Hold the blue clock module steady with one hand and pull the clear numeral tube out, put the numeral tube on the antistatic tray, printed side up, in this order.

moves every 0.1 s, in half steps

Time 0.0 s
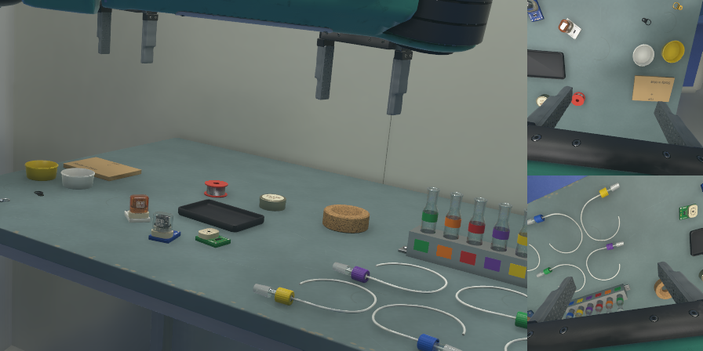C514 R534544534500600501426500567110e536501441 L441546623499600500427500568110e357528605

R499498498500500500460 L499498498500500500460
R484502506498498501460 L504502485505498497460e498496501
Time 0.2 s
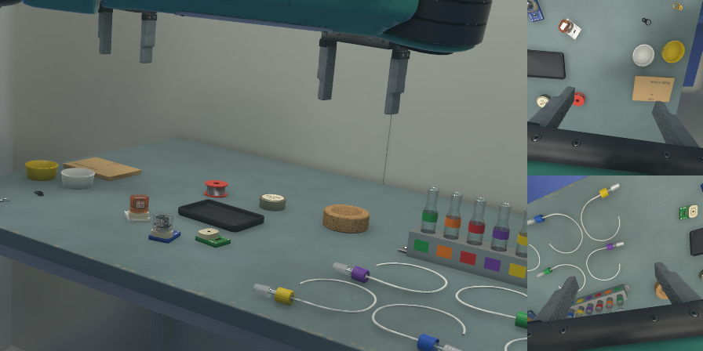C514 R533544534500600500426500567091e536501441 L441546622500600500427500568093e357528605

R464510517493494504460 L510508463510494493460e486486506
R442518529488492507480 L516514442515492490473e481478509
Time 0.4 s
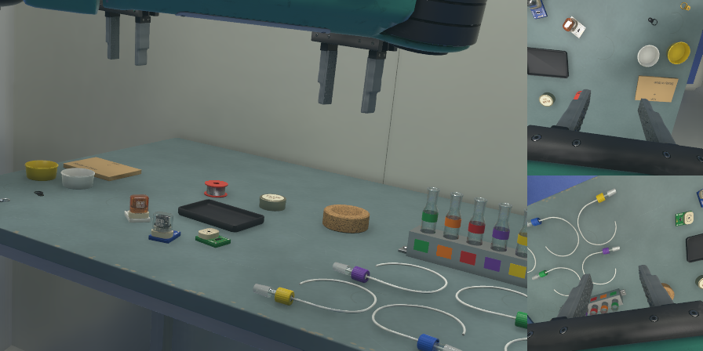C514 R530545536499600498425500566062e535502444 L442547619502600503425499566064e355527606

R426526539483490510500 L523518426520490489500e485470510
R418530545483490510500 L527524414520490487500e493472509
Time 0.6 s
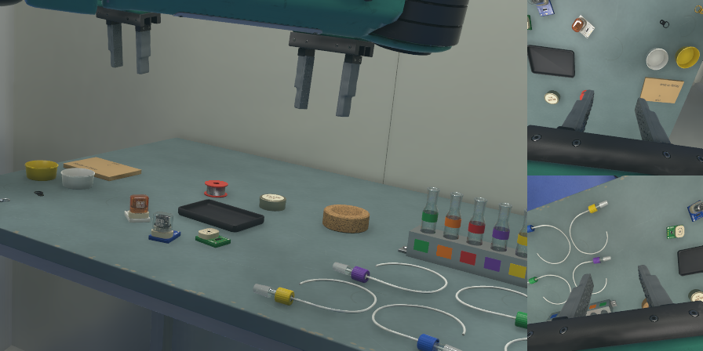C514 R522548540495600491422502563060e534503452 L445550611505599511423497563056e353524607

R420532546485490510500 L525526412518490487500e510494501
R418536545485490510500e468506584 L525528412518490488500e527518493
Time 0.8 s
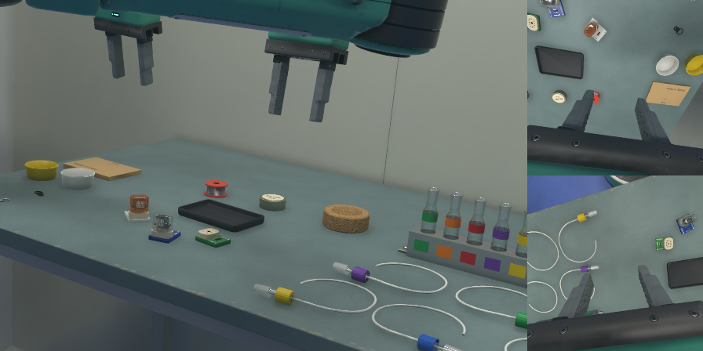C514 R511553547491598483419503559060e531505461 L448554599511597521420496559056e353522607

R421538544485490508500e463494585 L527530414518490488500
R423540545485490508500 L527532414518492488500
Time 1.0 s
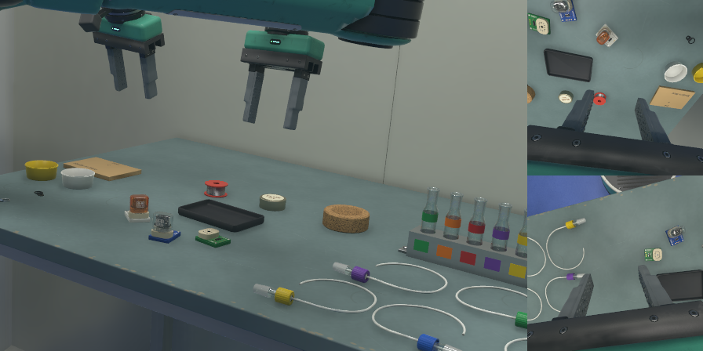C514 R505556551489597478417503556060e527504471 L451556592513596526418496557056e357525606

R425542543487490511500 L524534415518492488500
R426546541487490511500 L526538416518490488500
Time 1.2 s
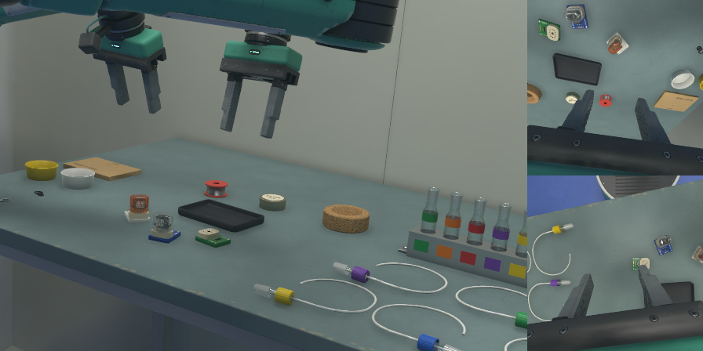C514 R495562557486595471415503552060e522507479 L454561581517592535415495553056e363529604

R426548539485490508500e442518579 L525540418518490487500e560530473
R427552537485490508500e436512579 L525546420520490487500e562510478
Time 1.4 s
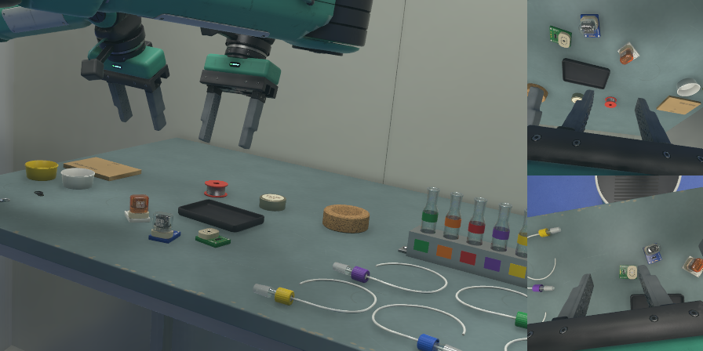C514 R487568562484592464413504548060e515509488 L457566572520588542413496549056e369533601

R430556534485490510500e429524573 L524550424520490487500e568514472
R436566528485488510500 L526556432523488486500e565532462
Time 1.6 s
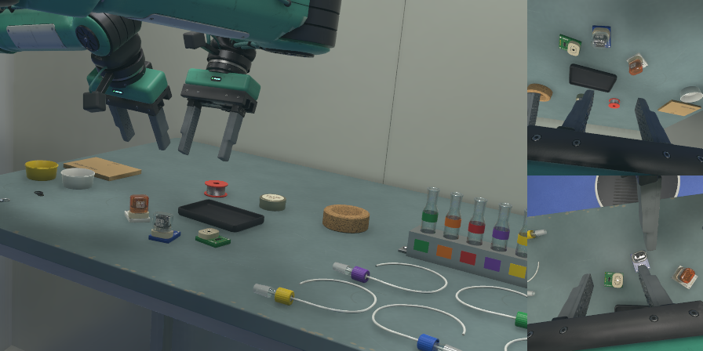C514 R479575565482589458411503545060e508511496 L460572564522583550411497545056e377534599

R442570521485488510500 L525564443525488486500e559546454
R449572512483488510500 L521568456523488486500e546544457
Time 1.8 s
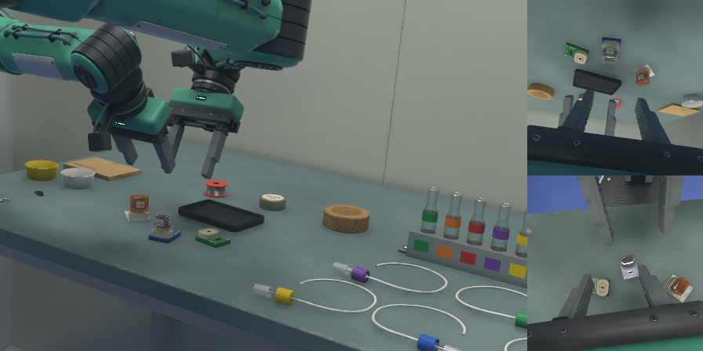C514 R474581567481586453409502541060e500516502 L462578560523578557409497541056e383539593

R462566504485490510500 L515564475520490487500
R474554495487490509500 L510552493518492488500
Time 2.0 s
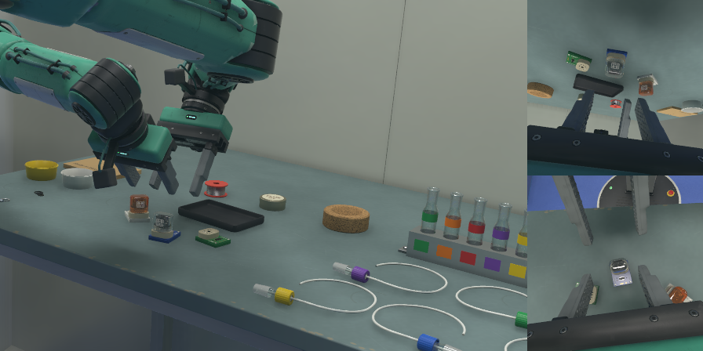C514 R469590568479581445407501537060e491521507 L464586557525571566407499536056e387543589

R488542492492492506500 L508540502513494491500
R494524492495496503500 L503524503507496496500
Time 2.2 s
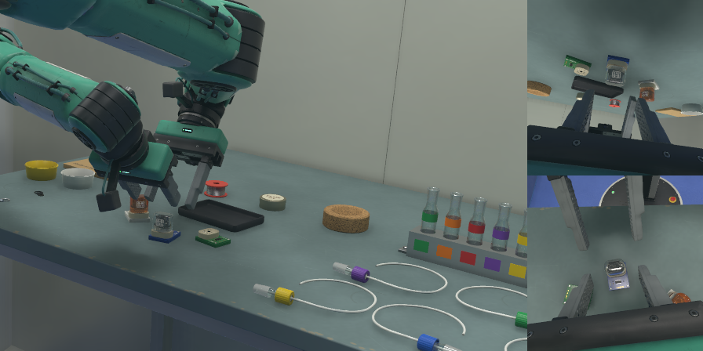C514 R468594568479579443406500534060e486525509 L465590557525568569406500534056e388546587

R498508493
hold
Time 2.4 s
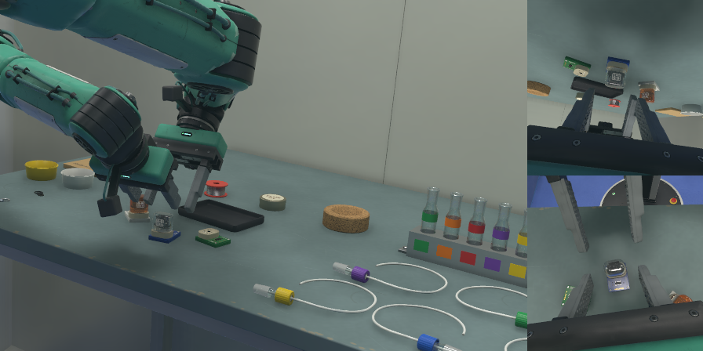C514 R468595567479578442406500534060e485526509 L465591558525567570406500534056e388546587

hold
hold
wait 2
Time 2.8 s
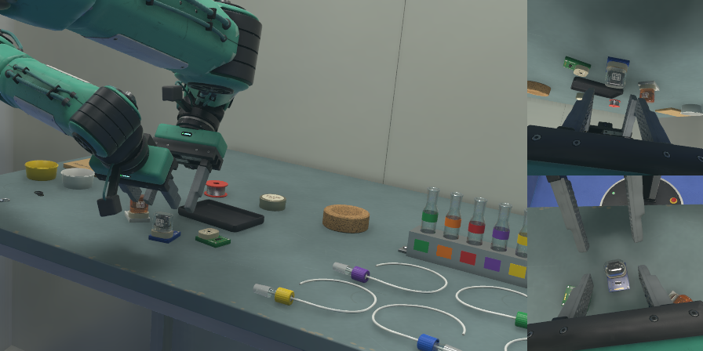C514 R468595567479579442406500534060e486526509 L465591558525567570406500534056e388546587

R499496496
hold
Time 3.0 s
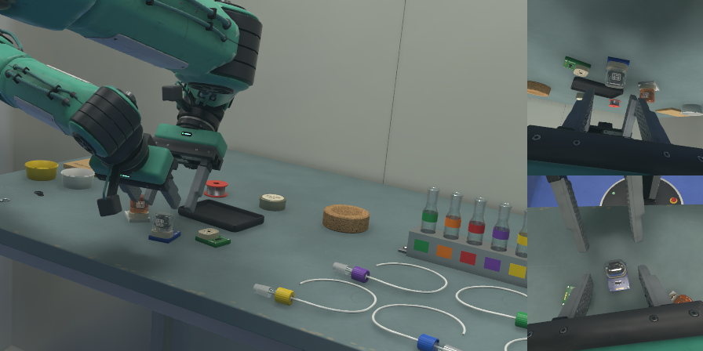C514 R468595567479579442406500534060e486525509 L465591558525567570406500534056e388546587

R499496496
hold
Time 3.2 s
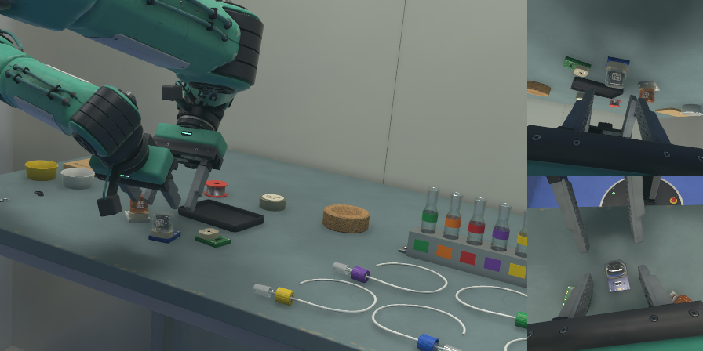C514 R468595567479579442406500534060e486525509 L465591558525567570406500534056e388546587

hold
R499510496 L501506498
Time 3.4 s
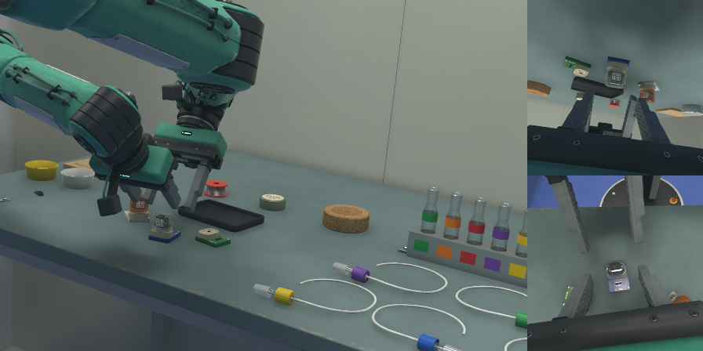C514 R468595567479579442406500534060e486525509 L465591558525567570406500534056e388546587

R497522495 L502516501
R496528493 L503520503
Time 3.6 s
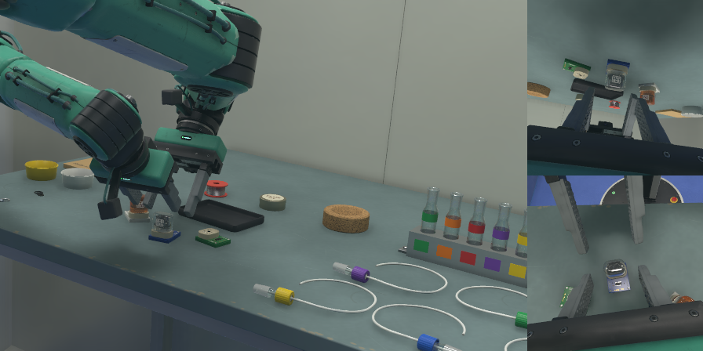C514 R468597567479579442406500534060e485527509 L465593558525567570406500534056e388547586

R497528489 L504522507e500502500
R497526489 L504522507e500502500
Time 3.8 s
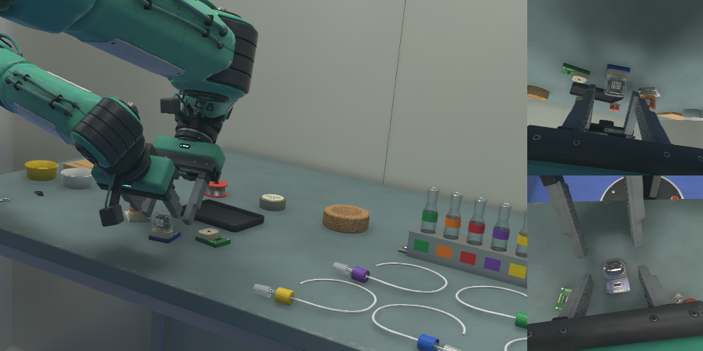C514 R468601566479579442406500534060e485529509 L466595559525567570406500534056e387548586

R497522489 L504522507e499504498
R496516491 L502520507
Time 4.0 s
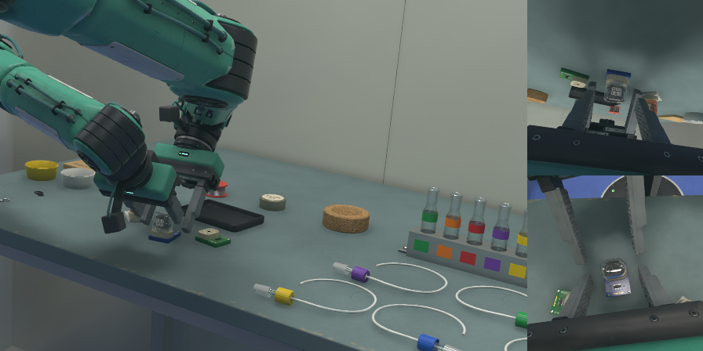C514 R468603565479579442406500534060e484530508 L466598560525567570406500534056e387548586

R498512491500500500490 L502516507
L503512505
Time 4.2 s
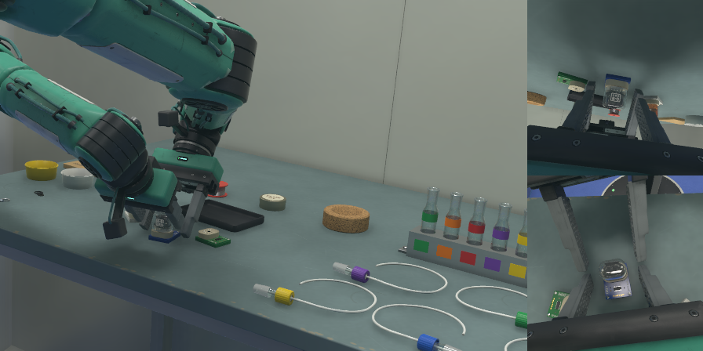C514 R467605564479579442406500534060e484531508 L466600561525567570406500534056e387549586

L501508504
R499498498 L500504500500498500500
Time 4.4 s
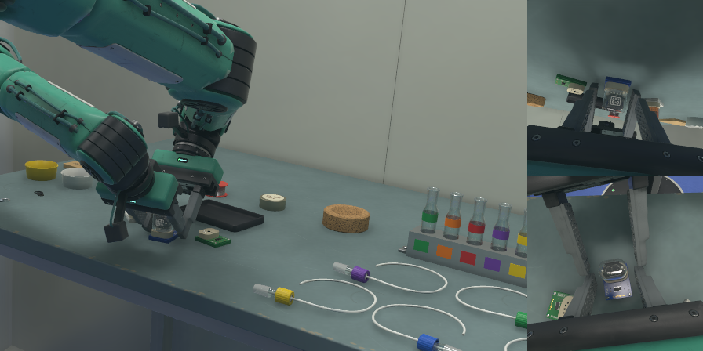C514 R467605564479578442406500534050e484531508 L467601561525567570406500534056e386549586

hold
hold
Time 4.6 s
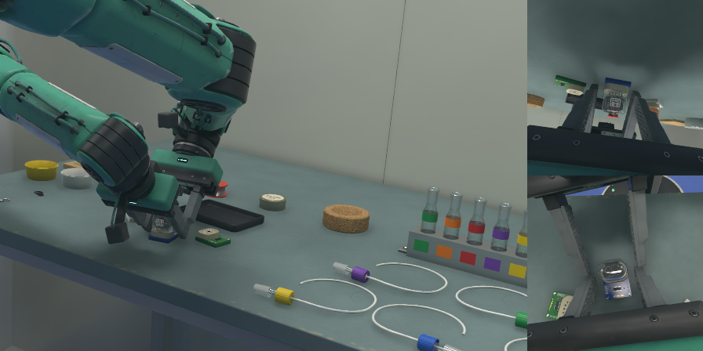C514 R467605564479579442406500534050e484531508 L467601561524567570406500533056e387549586

R499498496501500498470 L499498498500500500490
hold
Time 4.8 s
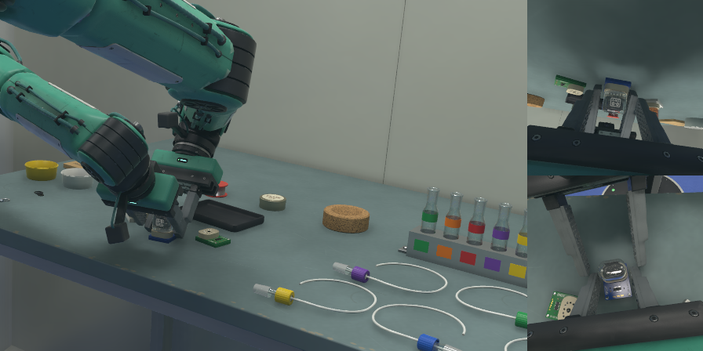C514 R467605564479579442406500534034e484531508 L467601561524567570406500533048e387549586

hold
hold
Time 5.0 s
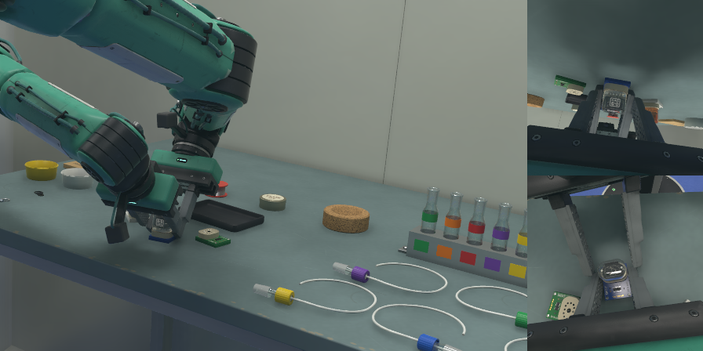C514 R467605564479579442406501534034e484531508 L467601561524567570406500533046e387549586

L501498498500500500478
hold
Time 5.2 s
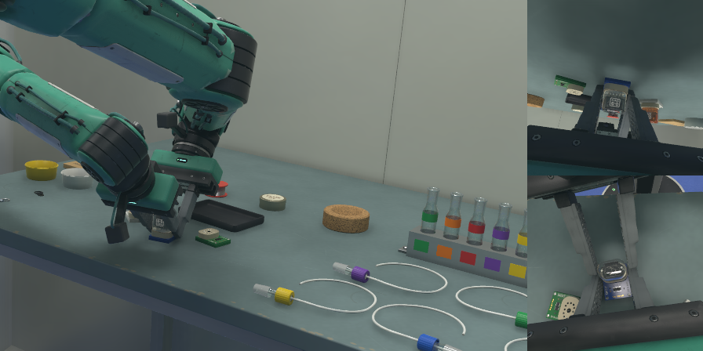C514 R467605564479579442406500534034e484531508 L467601561524567570406500533030e387549586

hold
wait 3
R499502498
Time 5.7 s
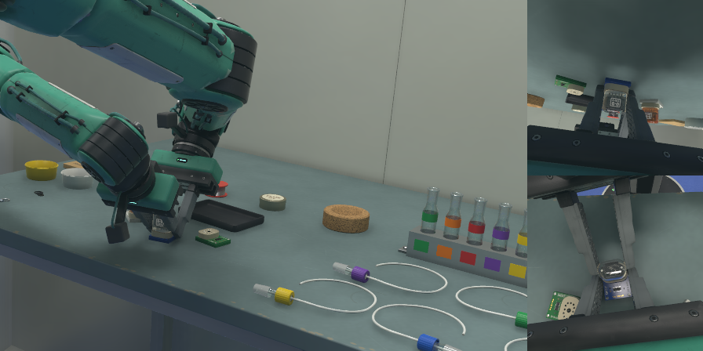C514 R467605564479579442406500534034e484531508 L467601561524567570406500533030e387549586

R499506496 L498496499
R499510496 L499494498
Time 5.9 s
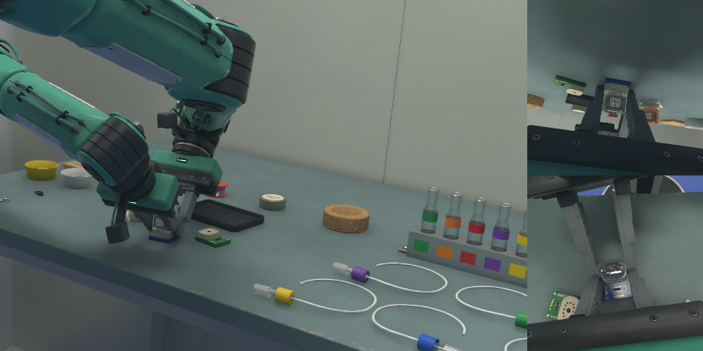C514 R467605564479579442406500534034e484531508 L467601561524567570406500533030e387549586

R499512496 L499490498502500499500
R499514496 L499486498
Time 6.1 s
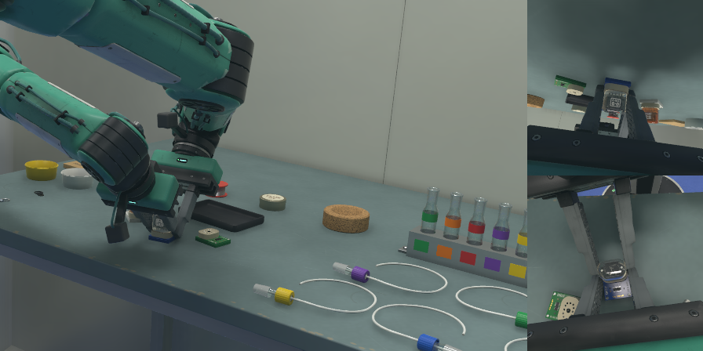C514 R467605564479578442406500534034e483531508 L467601561525567570406500533030e386549586

L499482498
L501478498
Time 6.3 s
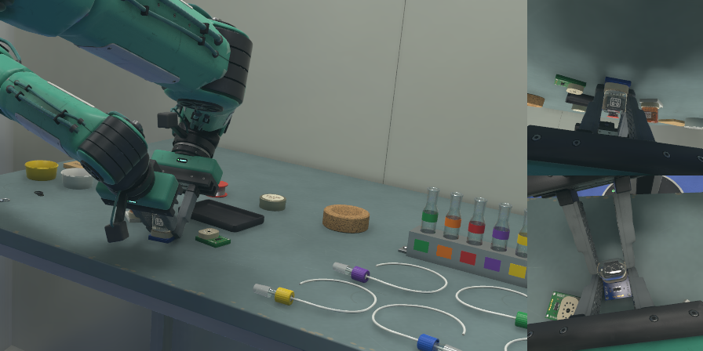C514 R467605564479578441406500534034e483531509 L467601561525567570406500533030e386549586

R500512494 L501476498
R500508494 L501472498
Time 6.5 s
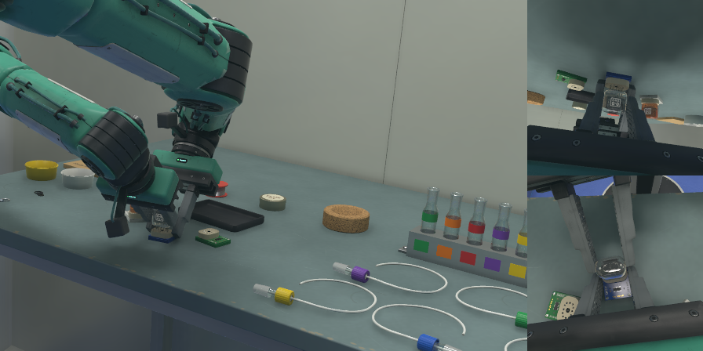C514 R467605564479578442406500534034e483531508 L467598561525567570406500533030e387548586

R499504496 L501478498
R499500496 L500480500e504486507
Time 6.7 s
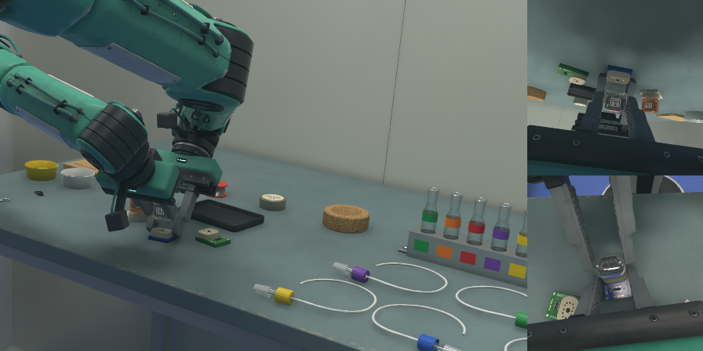C514 R467605564479578442406500534034e484531508 L467596561525567570406500533030e387548587

R499498496 L501480498
hold
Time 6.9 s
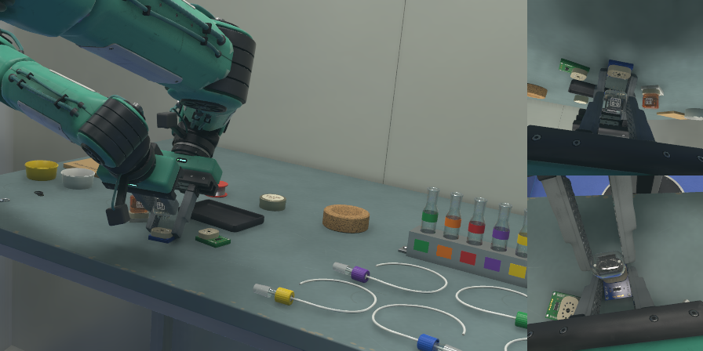C514 R467605564479579442406500534034e484531508 L467594561525567570406500533030e387546587

L499494498
hold
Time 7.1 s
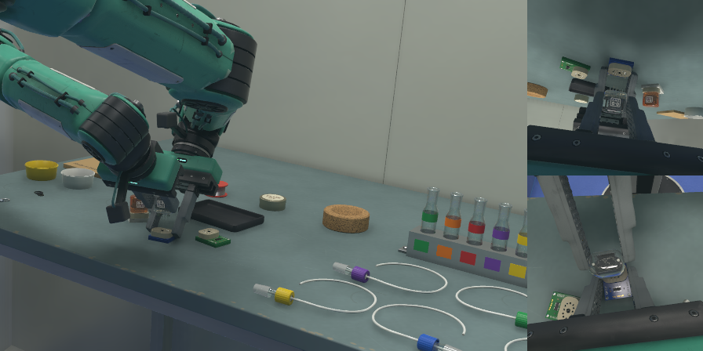C514 R467605564479579442406500534034e484531508 L467594561525567570406500533030e388546587

hold
R501498498500500500520
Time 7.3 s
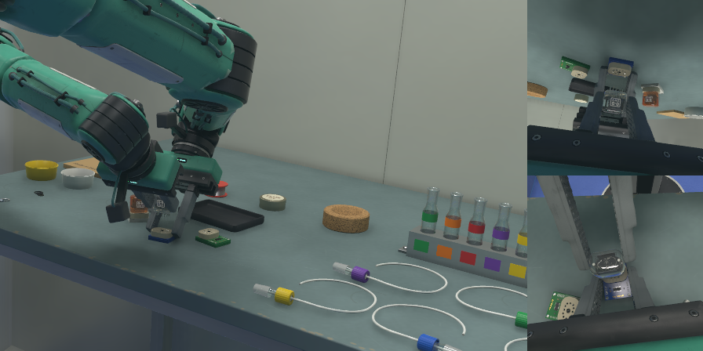C514 R467605564479579442406500534034e484531508 L467594561525567570406500533030e387546587

hold
hold
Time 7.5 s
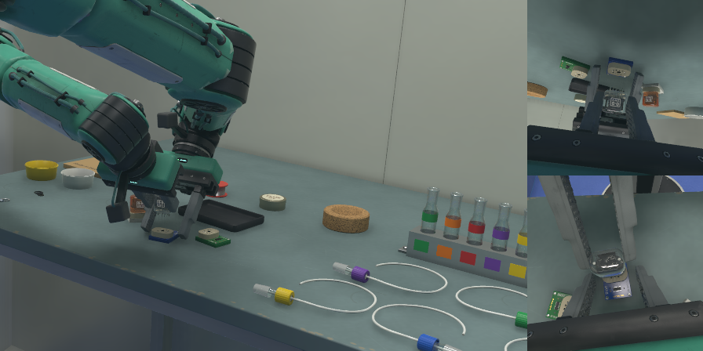C514 R467605564479579442406500534054e484531508 L467594561525567570406500533030e388546587

hold
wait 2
R499496496 L499498498498500499500
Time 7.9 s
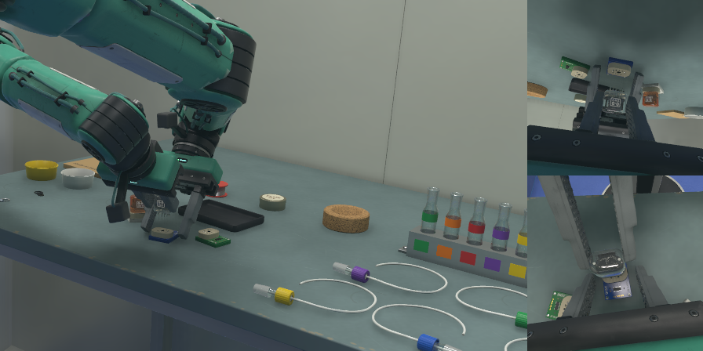C514 R467605564479579442406500534054e484531508 L467594561525567570406500533030e387546587

R501488498 L496490491492498500500
R506478500 L496478484484494499500
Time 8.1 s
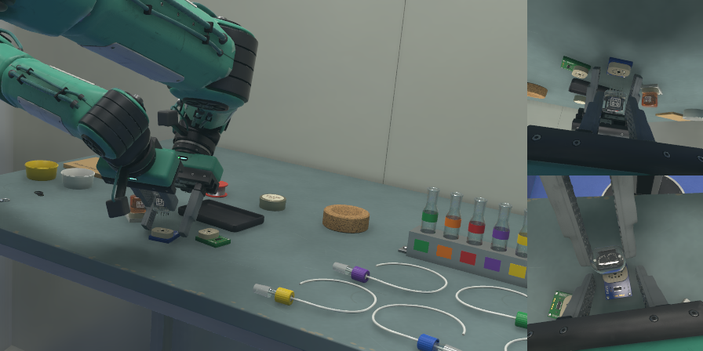C514 R468604565479579442406500534054e485530508 L466592560524570567405502532030e387546588

R520464497 L496470484476490497500
R535450493 L498468487470486498500
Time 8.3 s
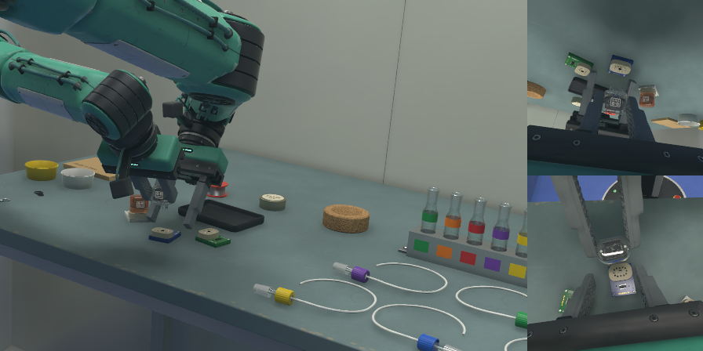C514 R469601564479579442406500534054e487529508 L466590559523574563404505529030e386547588

R553442488 L502470492468486497500
R565440483 L506474502468486497500
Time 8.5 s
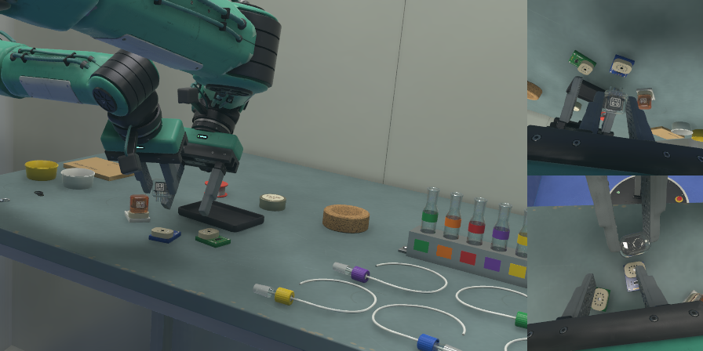C514 R475595564480579442406501534054e491525506 L466587558520582554403509523030e384547588

R571440479 L510476509468486497500e485498508
R573442477 L514480516468486497500e485496510
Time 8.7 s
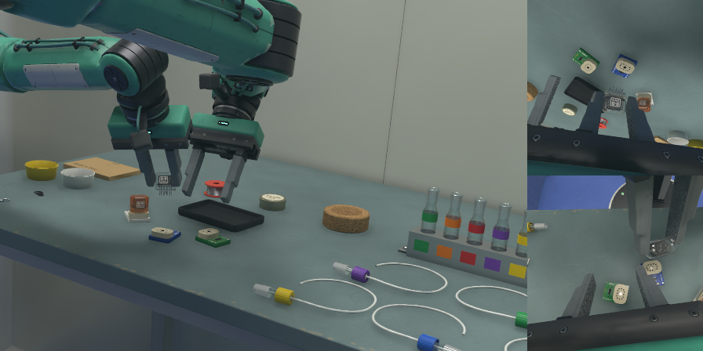C514 R483588562479579442406500534054e497521503 L467584559518588545402512516030e383547589

R574444475e537454481 L516482523466486496500
R572446475e534450485 L517486528468486497500
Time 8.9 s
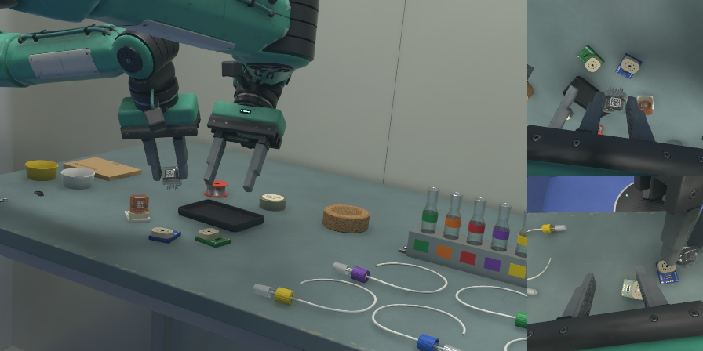C514 R493581559479579442406500534054e502516500 L470582563517594531401515507030e381547590

R574444475500500500500e529462485 L518490532468488497500
R573446477e521464483 L521494535468488497500
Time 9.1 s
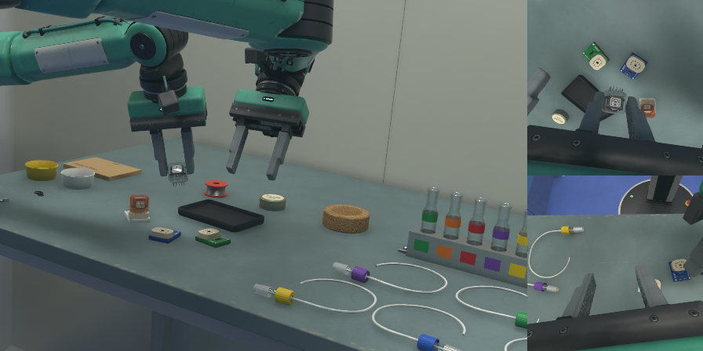C514 R499577557479579442406500534054e506511497 L471582566516596523401516502030e379548590

R564450479e515458490 L524496538468486497500
R553456482 L524500540468486495500
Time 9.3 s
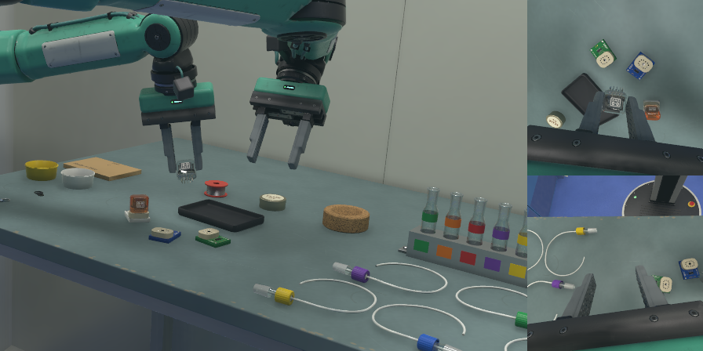C514 R508570554479579442406500534054e509506496 L475581571516598508402517493030e379548590

R541466487 L523504544468486495500
R528476489500500500500 L523506544468486497500
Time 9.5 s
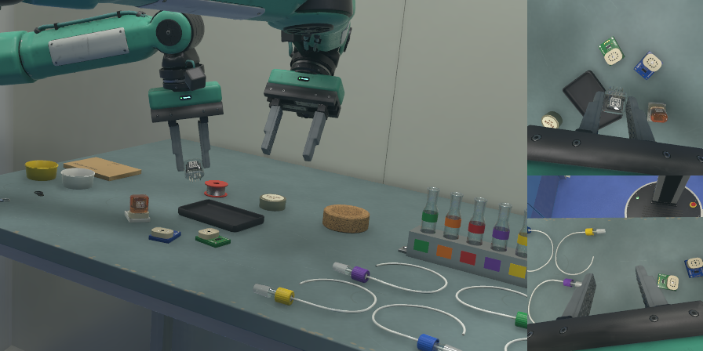C514 R513567553479579442406500534054e510504494 L478582576517598497403517485030e378549590

R512486493 L525508543468486497500
L523510542468486497500
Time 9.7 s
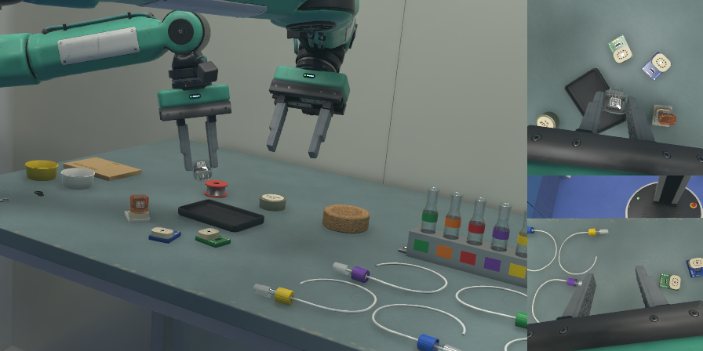C514 R514566553479579442406500534054e511503494 L480583580518598488403516480030e379549590

L522514540468486495500
L521518537468486495500
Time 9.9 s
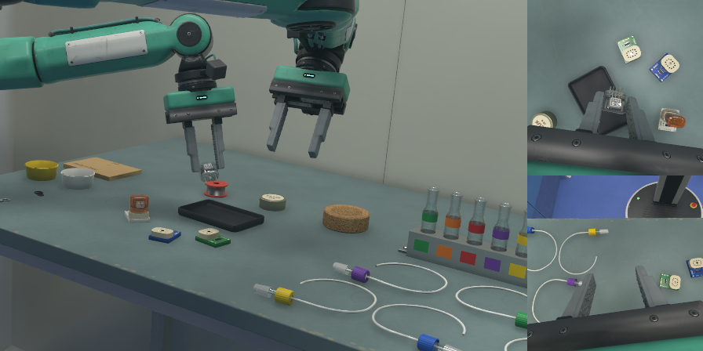C514 R514566553479579442406500534054e511503494 L483585585521594474405513471030e380550589

L519522535468486497500
L518524532470488498500
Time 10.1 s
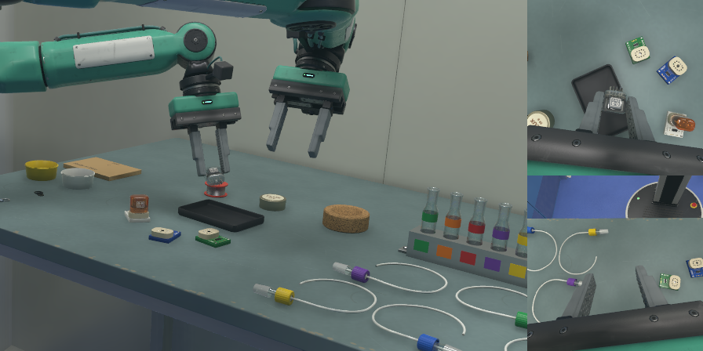C514 R514566553479579442406500534054e511503494 L486588590523590463407510465030e382550587

L516526525468486497500
L511526520470486498500
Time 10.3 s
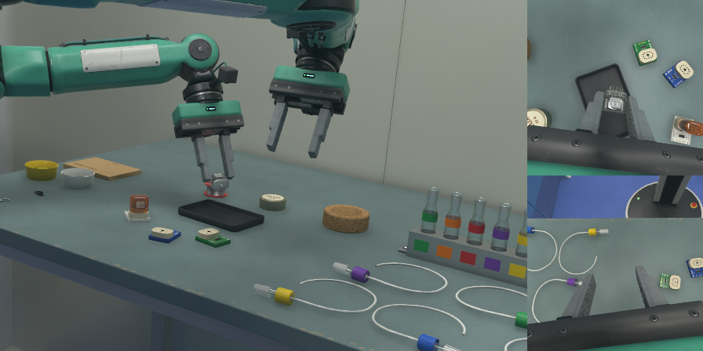C514 R514566553479579442406500534054e511503494 L487590592526586456408507460030e385551586

L506528514472488496500
L504526509476488497500
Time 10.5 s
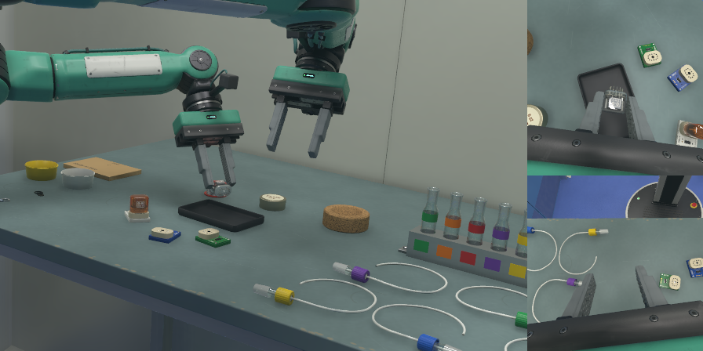C514 R514566553479579442406500534054e511503494 L488594594530579446411502454030e387551584

L501520502482492499500
L501512498488494499500
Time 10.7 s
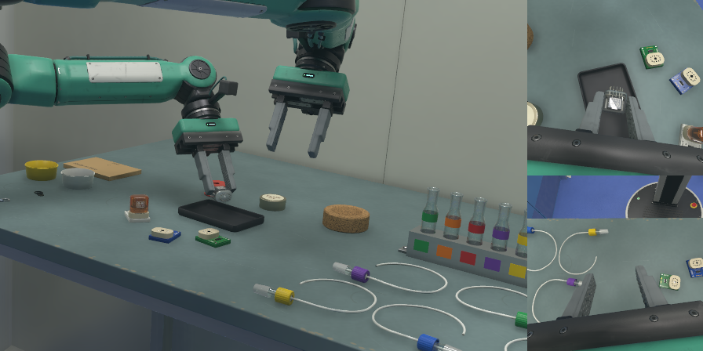C514 R514566553479579442406500534054e511503494 L489596594531575442412500452030e388552583

L499504498
hold
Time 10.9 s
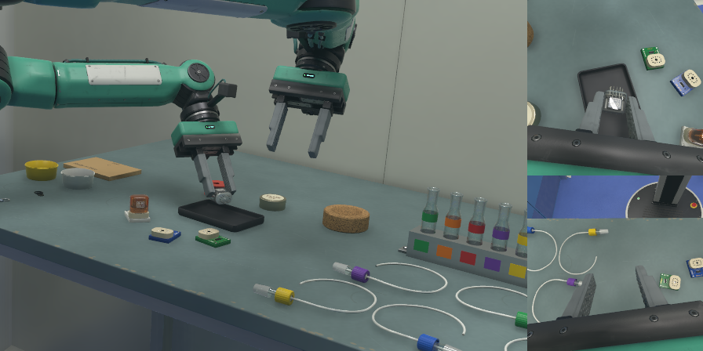C514 R514566553479579442406500534054e511503494 L489597594532574441413499451030e388552582

L498498499500500500500
hold
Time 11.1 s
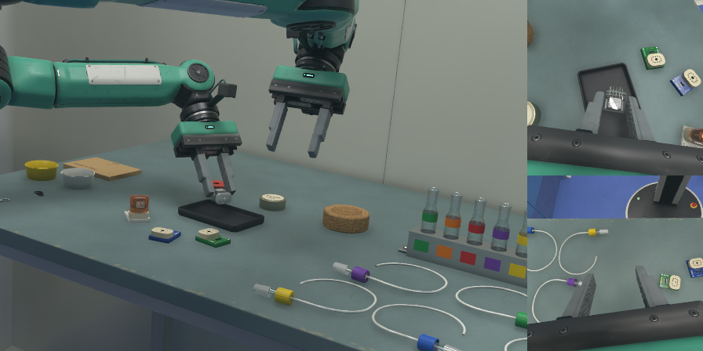C514 R514566553479579442406500534054e511503494 L488597594532574441413499451030e388552582

hold
L501504496
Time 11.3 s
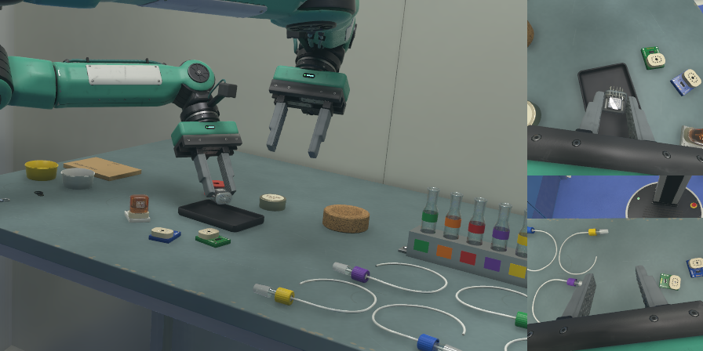C514 R514566553479579442406500534054e511503494 L489597595532574441413499451030e388552582

L502512492
L502520492
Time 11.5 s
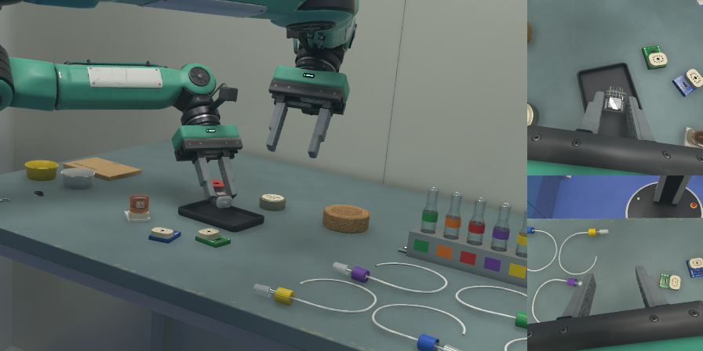C514 R514566553479579442406500534054e511503494 L489599594532574441413499451030e389553582

L502522494
L501518496
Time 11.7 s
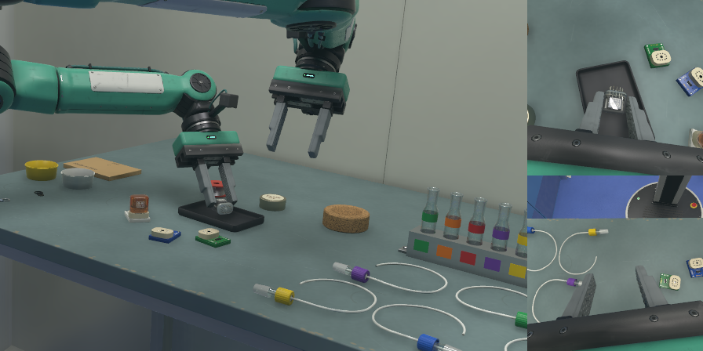C514 R514566553479579442406500534054e511503494 L489602594532574441413499451030e390553581

L499512498
L496508499
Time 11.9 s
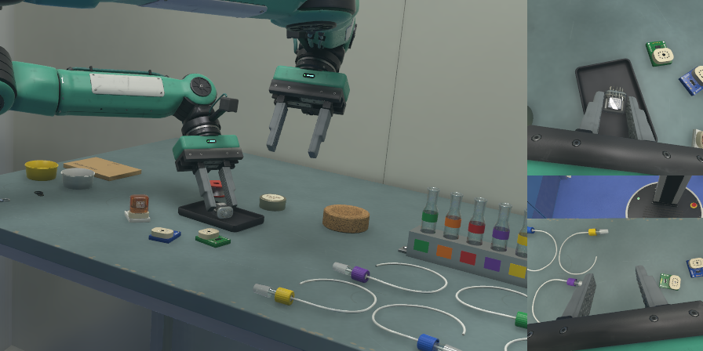C514 R514566553479579442406500534054e511503494 L489603594532574441413499451030e390553581

L496508499
hold
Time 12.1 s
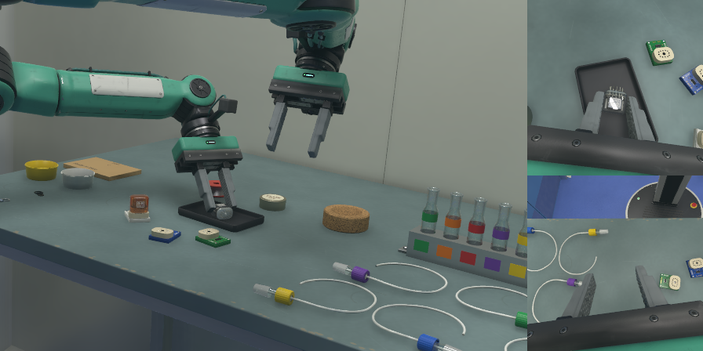C514 R514566553479579442406500534054e511503494 L489603594533574441413499451030e390553580

hold
hold
L499500498
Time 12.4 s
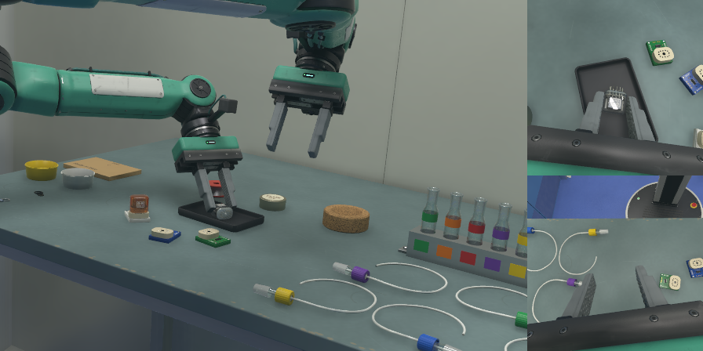C514 R514566553479579442406500534054e511503494 L489603594532574441413499451030e390553580

L499498498500500500510
L499496498500500500507
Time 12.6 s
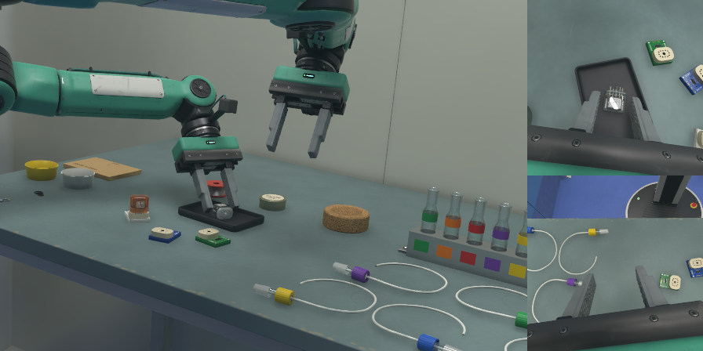C514 R514566553479579442406500534054e511503494 L489604594532574441413499451039e390553580

L499496498
hold
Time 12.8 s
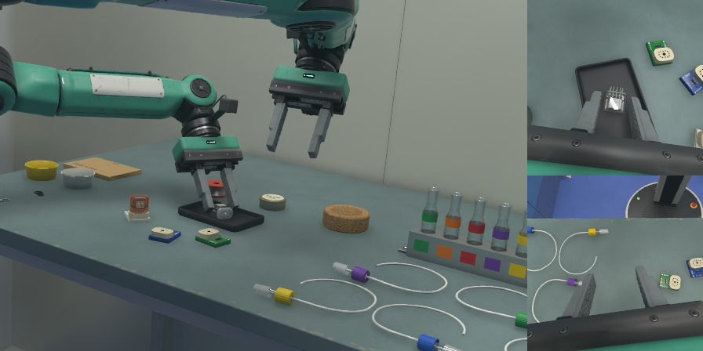C514 R514566553479579442406500534054e511503494 L489603594532574441413499451037e390553580

L496496499
L496488501
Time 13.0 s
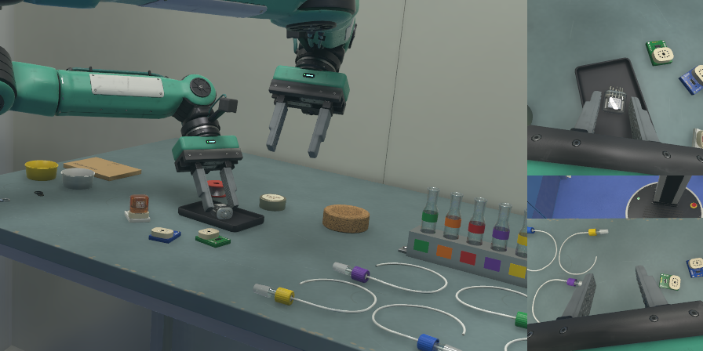C514 R514566553479579442406500534054e511503494 L489603594532574441413499451037e390553580

L495478505
L491460510
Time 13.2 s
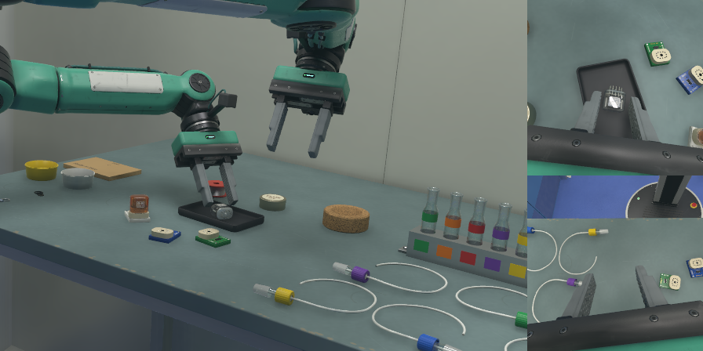C514 R514566553479579442406500534054e511503494 L489601594532574441413499451037e389553581

L487444517501500498528
L485428525e490472526
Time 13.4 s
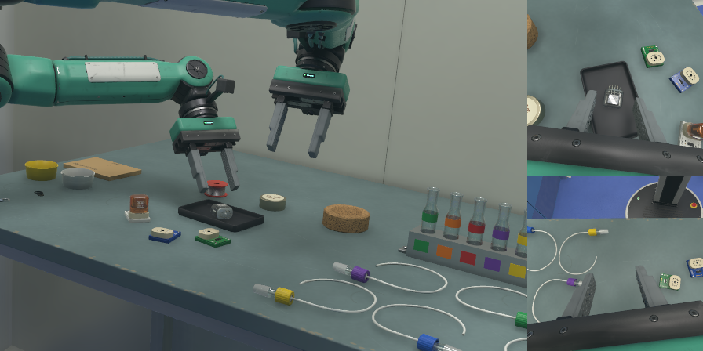C514 R514566553479579442406500534054e511503494 L487594597533574441413500451060e388552583

L482422528500500500500
L482424528
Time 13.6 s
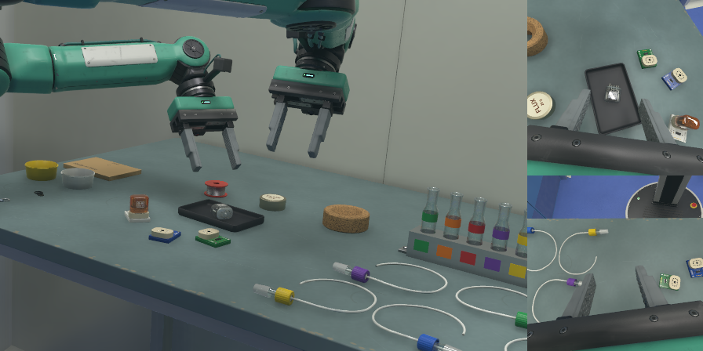C514 R514566553479579442406500534054e511503494 L486587600533574441413500451065e386549586

L483436524
L489450518
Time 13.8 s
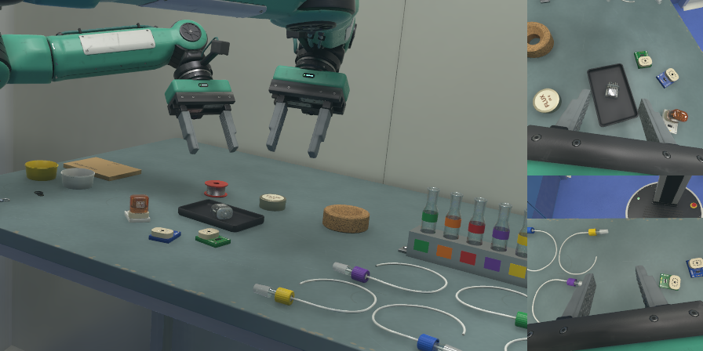C514 R514566553479579442406500534054e511503494 L484579603533574441413500451065e385546589

L493466510
L495482503
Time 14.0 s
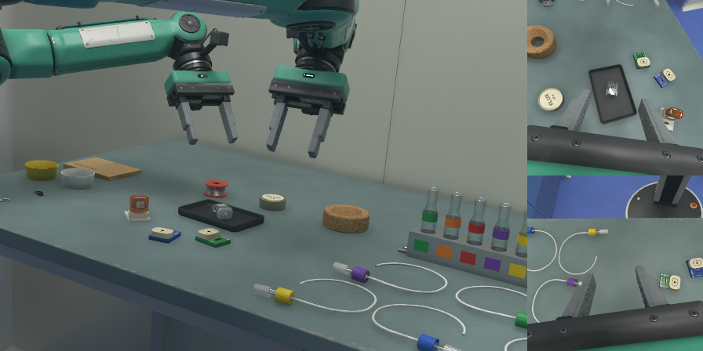C514 R514566553479579442406500534054e511503494 L483577604533574441413499451065e385544590

hold
hold
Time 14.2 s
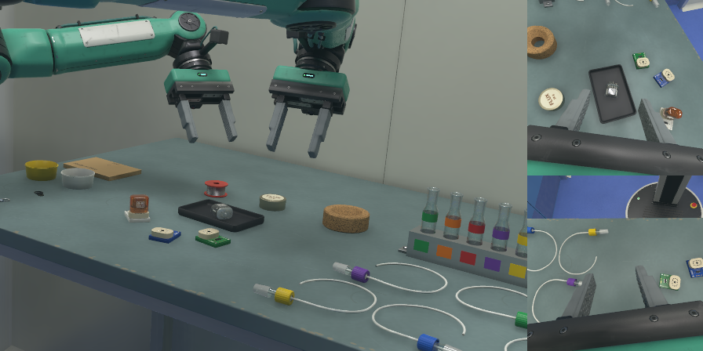C514 R514566553479579442406500534054e511503494 L483576605533574441413499451065e385544590

L499498498
hold
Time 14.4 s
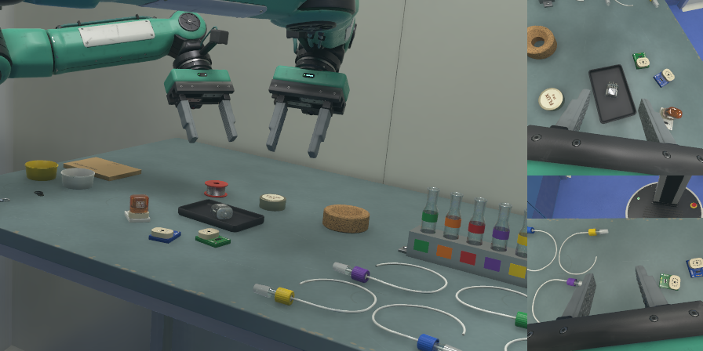C514 R514566553479579442406500534054e511503494 L483576605533574441413499451065e385544590

hold
hold
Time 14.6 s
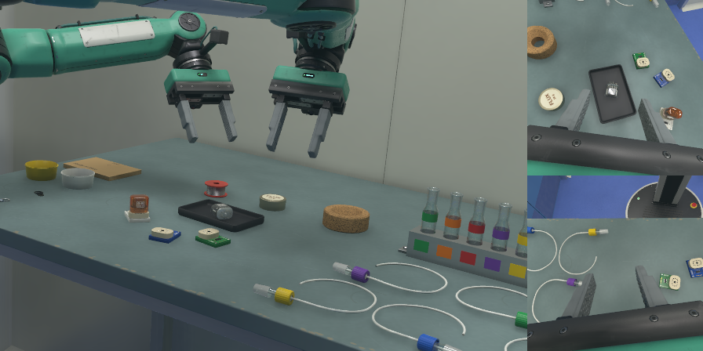C514 R514566553479579442406500534054e511503494 L483576605533574441413499451065e385544590

hold
hold
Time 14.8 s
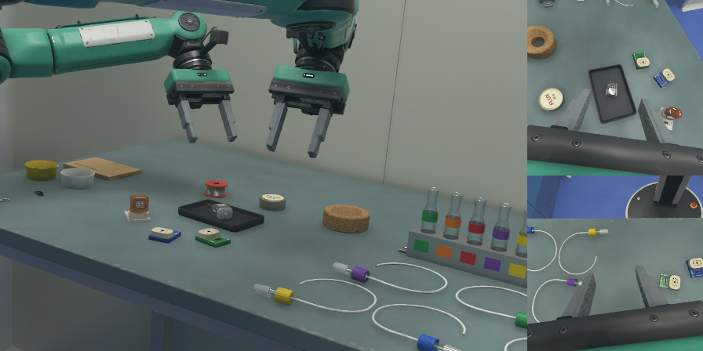C514 R514566553479579442406500534054e511503494 L483576605533574441413499451065e385544590

hold
hold
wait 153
done
